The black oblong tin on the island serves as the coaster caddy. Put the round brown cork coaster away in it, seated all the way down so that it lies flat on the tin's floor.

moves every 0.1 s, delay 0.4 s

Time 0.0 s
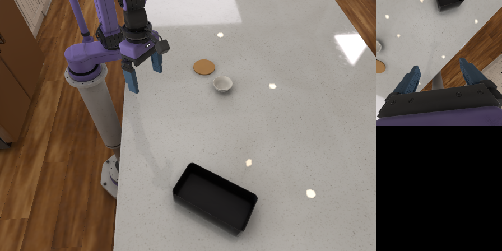C555 R469636382503599489446492416094e434584447

hold
R505504509500499499500
R512509523500497498500
R518513533501493496500
R521515538501488493500
R521516540502486491500
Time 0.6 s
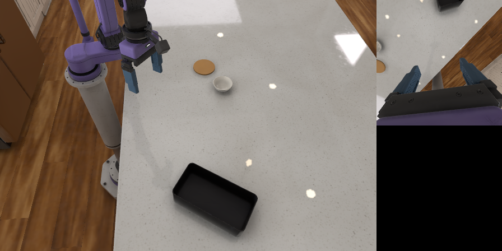C555 R470637384503599489446492416094e433584448

R520517540502485490500
R519517538502484490500
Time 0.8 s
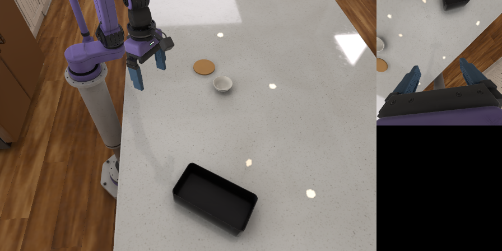C555 R475641393508599490452495412094e432583453

R519517538502484490500
R519517538502485490500
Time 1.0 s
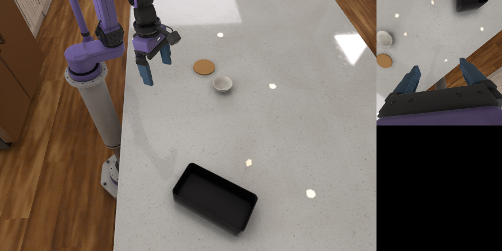C555 R479644402516598493462499407094e429583458

R518517538502485490500
R518518537502484490500
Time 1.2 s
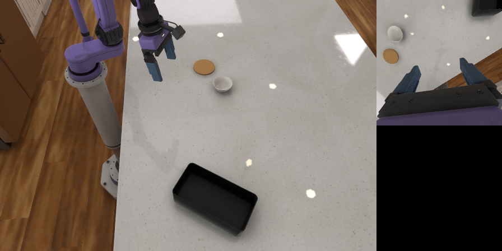C555 R483648411524597496474503403094e426583462

R518519537502484490500
R518519537501485490500
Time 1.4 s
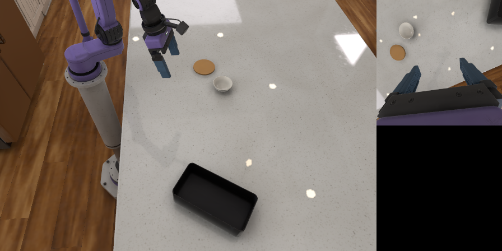C555 R487652419532595501486506401094e424583465

R518520537501485491500
R517521536502484491500
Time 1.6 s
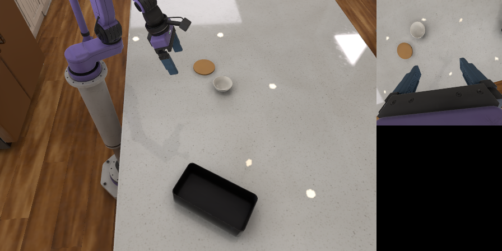C555 R490655425537593505495507400094e423583467

R516521535502484490500
R516522535502485490500
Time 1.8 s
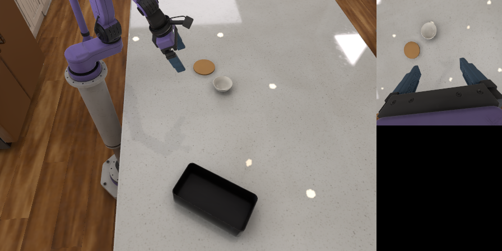C555 R495661435544589512510508401094e422583468

R516523534502485490500
R516525533502484490500
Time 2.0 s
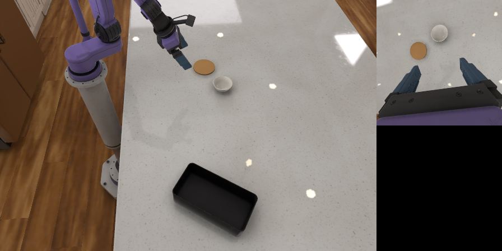C555 R499665443548586519523508403094e424583468

R516526531502484490500
R516529531502484490500e533514490
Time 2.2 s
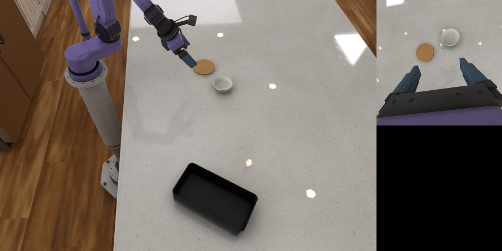C555 R501669449551583524531508405094e427583466

R515532529502485490500e537519490
R514533525501488492500
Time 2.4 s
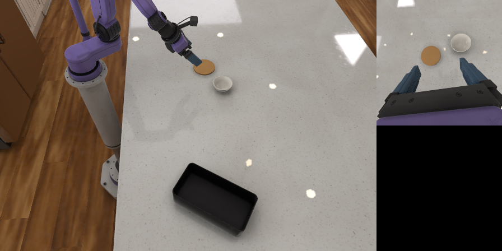C555 R505675457554579531543506410094e432584464

R513533519501492495500
R508525511500496497500
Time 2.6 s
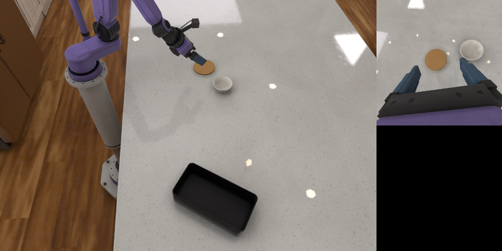C555 R509683465555573541556504418094e439587462

R503511504
hold
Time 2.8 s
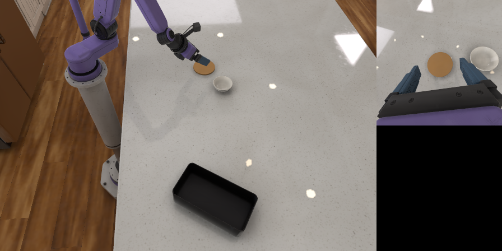C555 R511689469555570545562502421094e448591460

hold
R501500500500500501500
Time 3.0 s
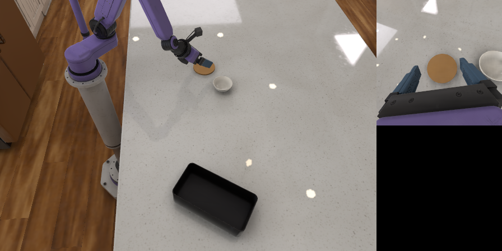C555 R513695472555569547565500424094e453595458

R505503504496499505500
R509505507492499510500
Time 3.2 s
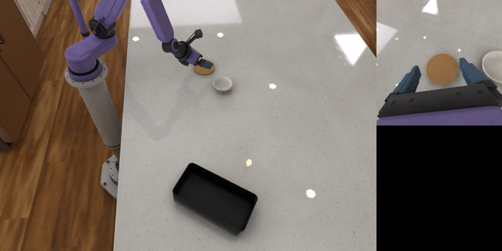C555 R513695472555569547565500424094e454596458

R511506508490500513500
R511507507489500513500
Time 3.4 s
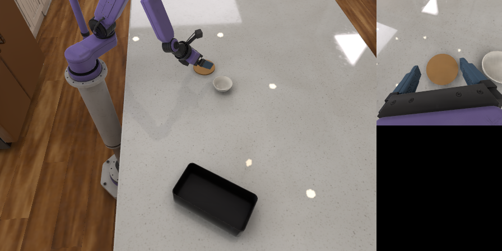C555 R513695472555569547564500424094e454596458

R511508507489500512500
R510509506490501512500
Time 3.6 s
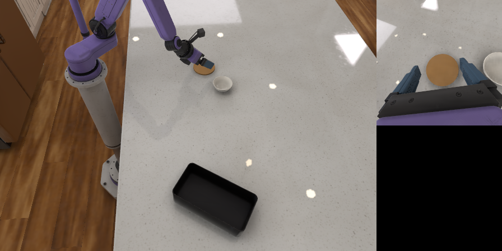C555 R515696474549576543565500424094e455595461

R507511505490501512500
R505513503491500511500
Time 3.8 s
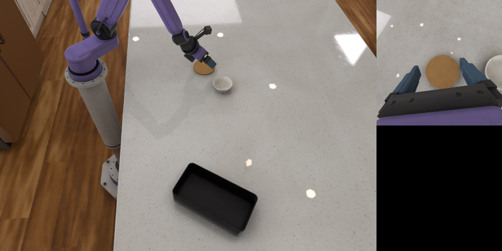C555 R518698476539585534566500424094e457595464

R502512501494500507500
R499509499
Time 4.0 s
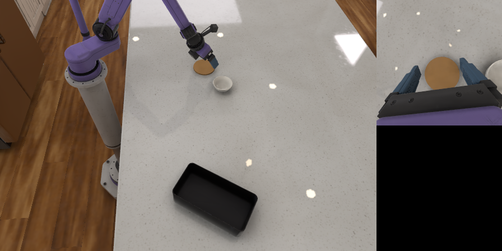C555 R520700477533590529565500424094e461595466

R498506499
R499503499
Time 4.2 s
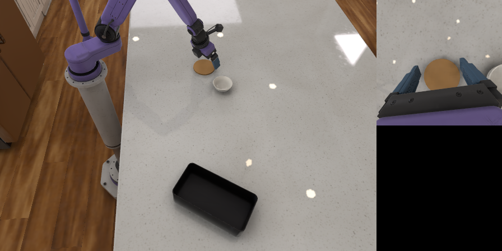C555 R521703478526594523565500424094e464597467

hold
hold
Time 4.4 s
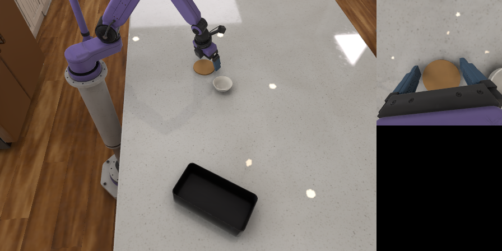C555 R521705478524595521565500424094e466598468

R499500500500500500497
hold
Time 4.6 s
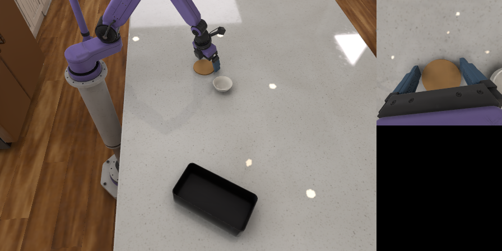C555 R521706478524595521565500424094e466598467

hold
hold
R500500500500500500497
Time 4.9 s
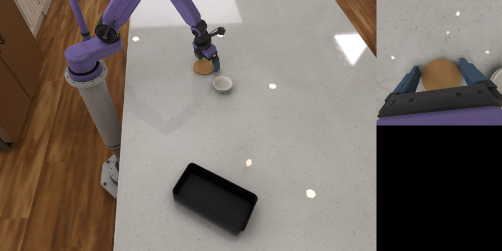C555 R521706478524595521565500424094e466598467

hold
hold
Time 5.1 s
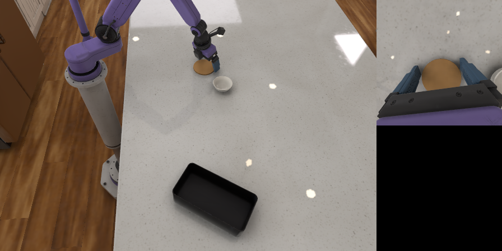C555 R521706478524595521565500424094e466598467

hold
R500489497
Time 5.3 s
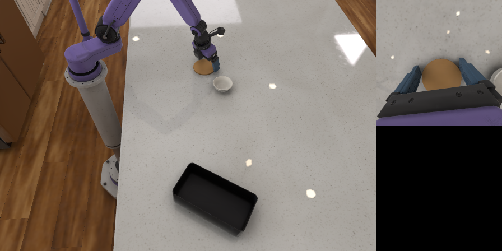C555 R521706478524595521565500424089e466598467

R500476492
R499468481
R498466469500499500500
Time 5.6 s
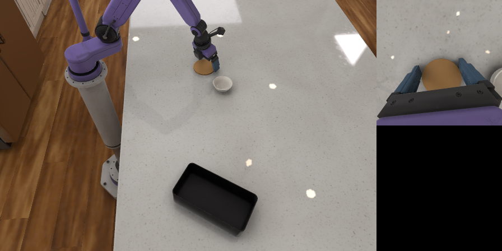C555 R521706478524595521565500424089e466598467

R498470458500497500500
R497477452500496501500
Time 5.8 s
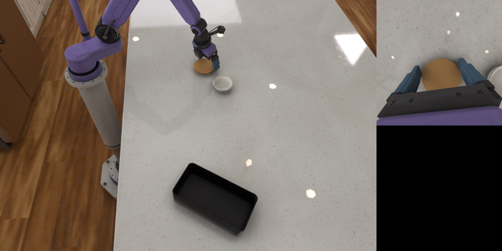C555 R521701476524595521565500424089e463595467

R497482449500497501500
R497485448500497500500
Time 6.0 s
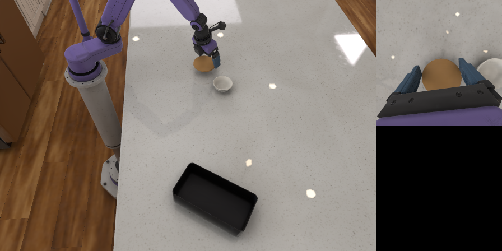C555 R520693469524595521565500424089e458592463

R497488448500497500500
R497491448500497500500
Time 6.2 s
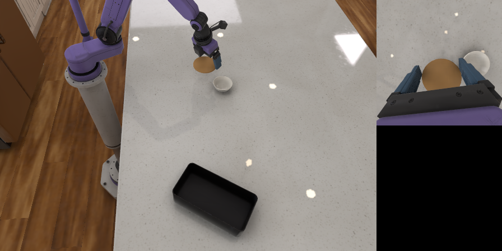C555 R520688459523595522568500427089e456590458

R498492447499497500500
R497493446499497499500
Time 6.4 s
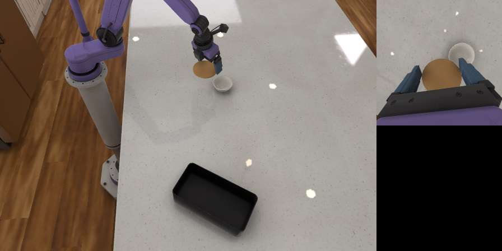C555 R519683445522595522570500428089e455590452

R497494446499497499500
R497495447499497499500
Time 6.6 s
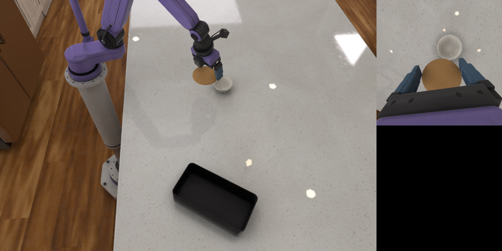C555 R519682436522595523571501430089e455590446

R497496447499497499500
R497497446499497500500
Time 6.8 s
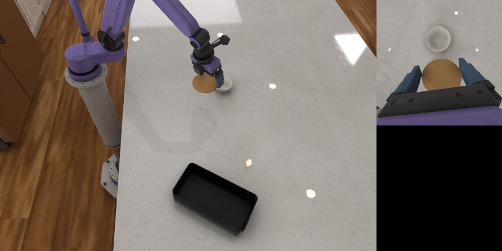C555 R518680424522595523573500431089e456591440

R497498446499497500500
R497499447498497499500
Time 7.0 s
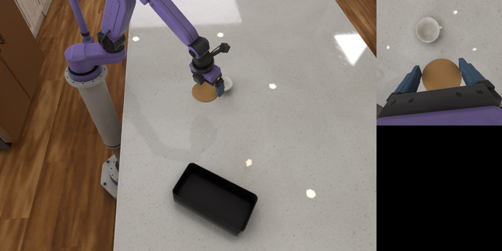C555 R517679409522595523575498434089e457592433

R497499446498497499500
R497499446499497499500
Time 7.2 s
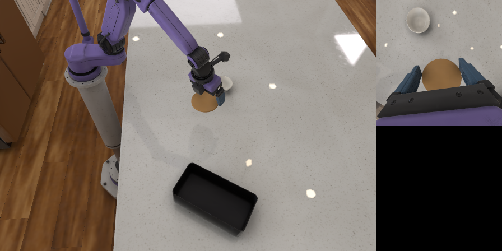C555 R517678400522595523576498435089e458594426

R497500446499497499500
R497501447499497499500
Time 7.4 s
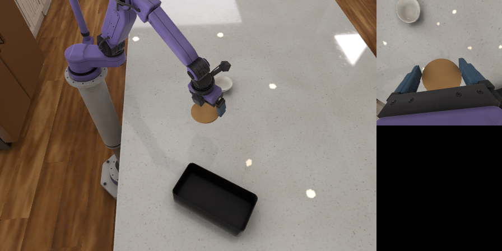C555 R516678388521595522577497437089e459597418

R497502446499497499500
R497503446498497499500
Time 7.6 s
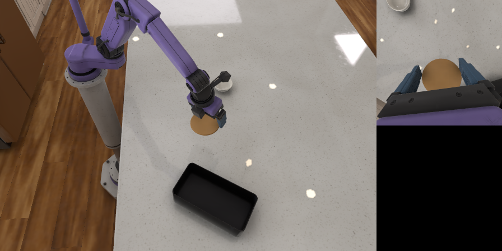C555 R516678376521595522579496439089e460600410

R497505448498497499500
R497506449499498499500
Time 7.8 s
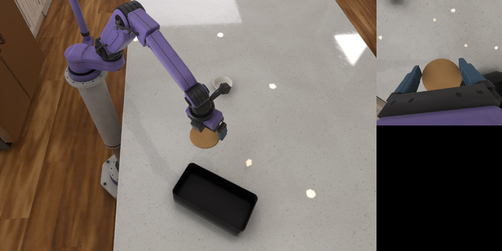C555 R515678365521595522580496441089e461605402

R498507454500498499500
R499508462
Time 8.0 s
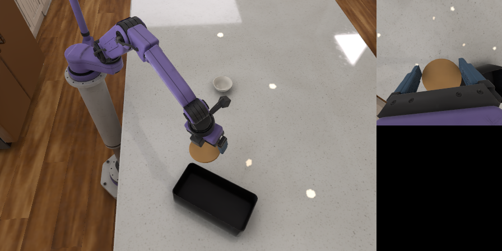C555 R515679353521595522582495443089e462611393

R499506477
R500502491
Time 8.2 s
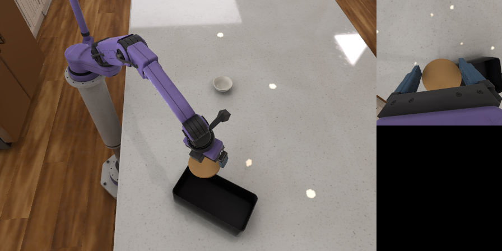C555 R514680339521595522583494445089e462619383

hold
R501499500499500500500
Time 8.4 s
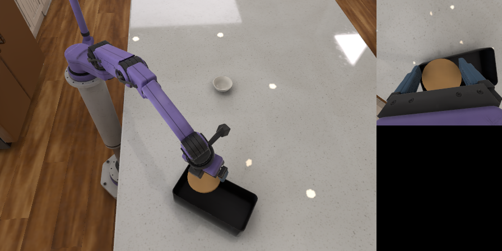C555 R514682332521595522584494445089e462630375

R500500500
hold
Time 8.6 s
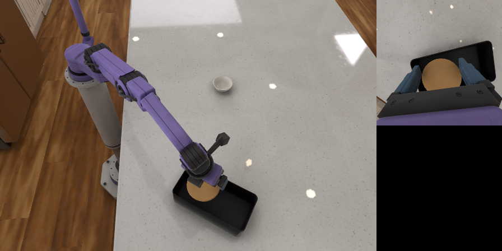C555 R514682331522595522584494445089e462633373

hold
R499510502500497500500
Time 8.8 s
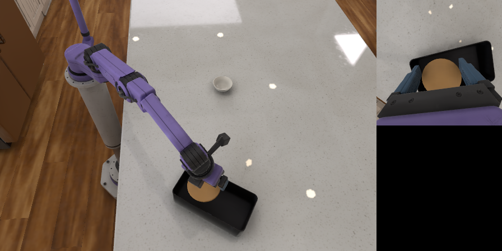C555 R514682331521595521584493446089e462632373

R497523504500494501500
R497532503501495502500
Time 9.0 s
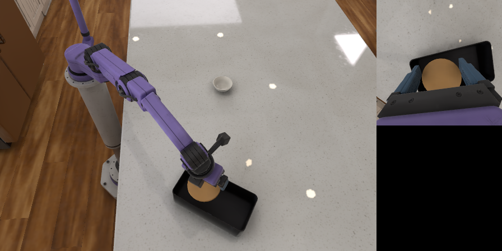C555 R514682331521595521584493446089e462632373

R499536501503498503500
R500535500503499503500
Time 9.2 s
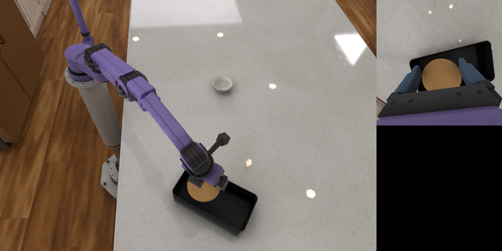C555 R513684331521595522585493447089e462632373

R500529500502500502500
R500520500501500501500
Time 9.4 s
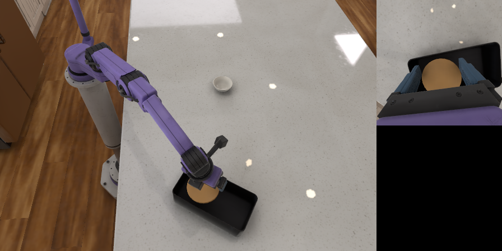C555 R513691332519595523587495451089e463634373

R500512500
R501506500
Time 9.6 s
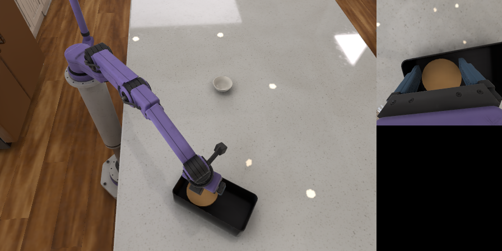C555 R513699332516595526587498451089e463640371

hold
hold
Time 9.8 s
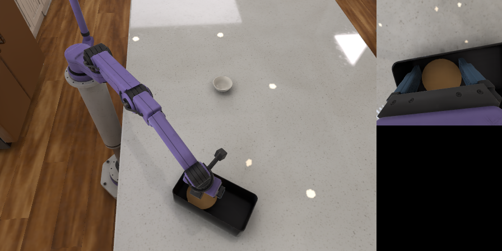C555 R513704332515595527587500451089e464644371

R500500500
hold
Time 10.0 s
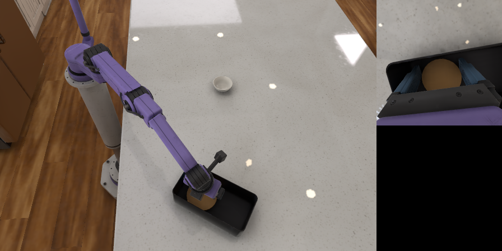C555 R513705332515595527587500451089e464644371

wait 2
R500500500500500500505
hold
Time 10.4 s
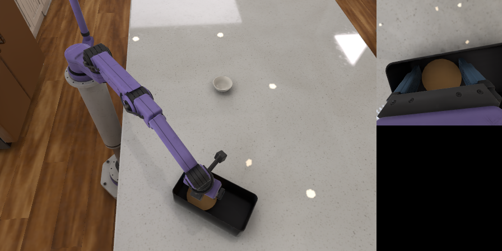C555 R513705332515595527587500451089e464644371

hold
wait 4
R500493500
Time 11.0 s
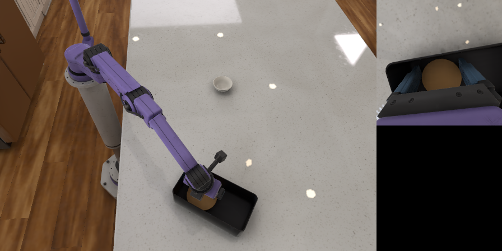C555 R513705332515595527587500451094e464644371

R500481500499500499500
R500468500498500498500
R500458500497500497500
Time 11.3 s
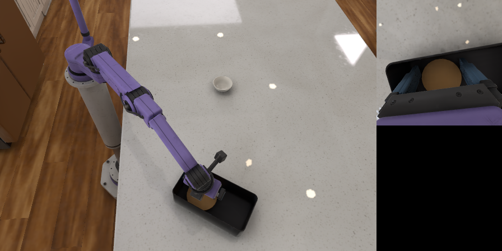C555 R513705332515595527587500451094e464644371

R498456501494501496500
R496461504492502495500
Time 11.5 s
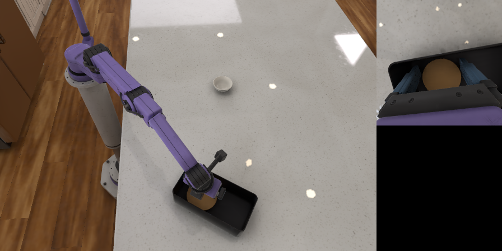C555 R513699332516595526587498451094e463642371

R495468508489503494500
R492475509487504493500
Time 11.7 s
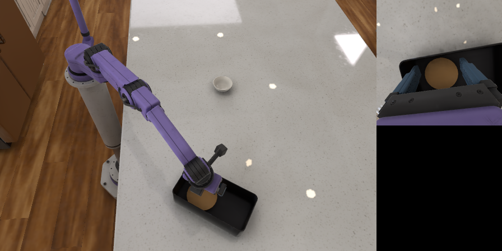C555 R513692332518595524587496451094e463635373

R490480511486505492500
R488483512487505492500
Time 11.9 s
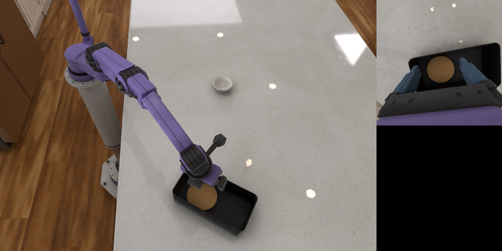C555 R512683333522596518586489450094e461624378

R487485515488504494500
R485486516490503495500
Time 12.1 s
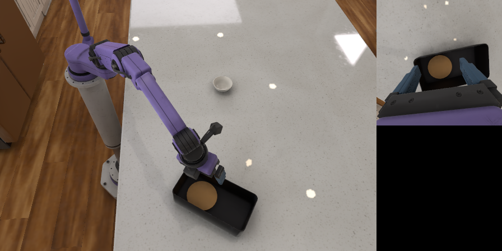C555 R511677335528596507584479449094e458613386

R489491512494502497500
R495496505
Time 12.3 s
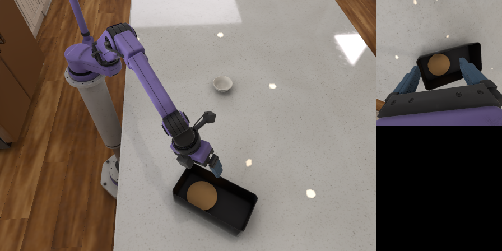C555 R507672338536593494579466449094e454604395

hold
R500500500500500500500
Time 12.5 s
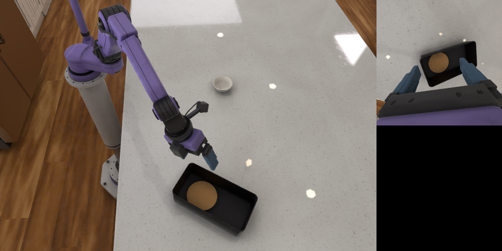C555 R505670341538592488577461450094e450598403

R500501500
hold
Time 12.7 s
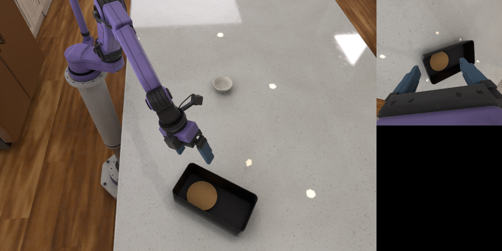C555 R503669342539591486576459450094e449596405

hold
hold
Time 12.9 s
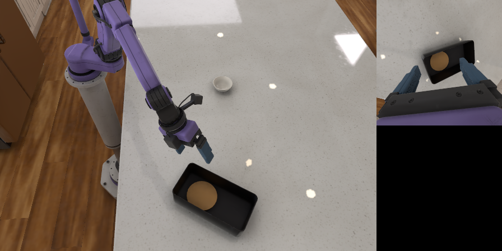C555 R504669342539591486576459450094e449596405

hold
hold
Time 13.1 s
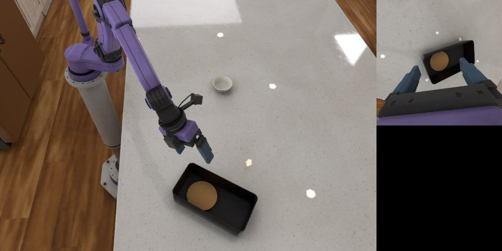C555 R503669342539591486576459450094e449596406

hold
hold
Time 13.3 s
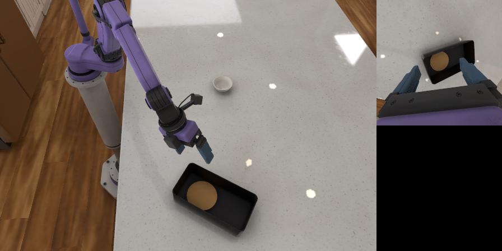C555 R503669342539591486576459450094e449596405

hold
hold
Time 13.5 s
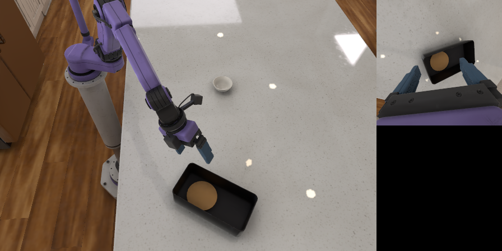C555 R503669342539591486576459450094e449596405

hold
hold
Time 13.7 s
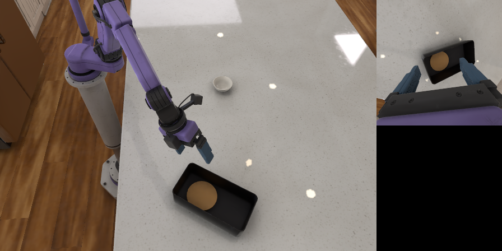C555 R503669342539591486576459450094e449596405

done
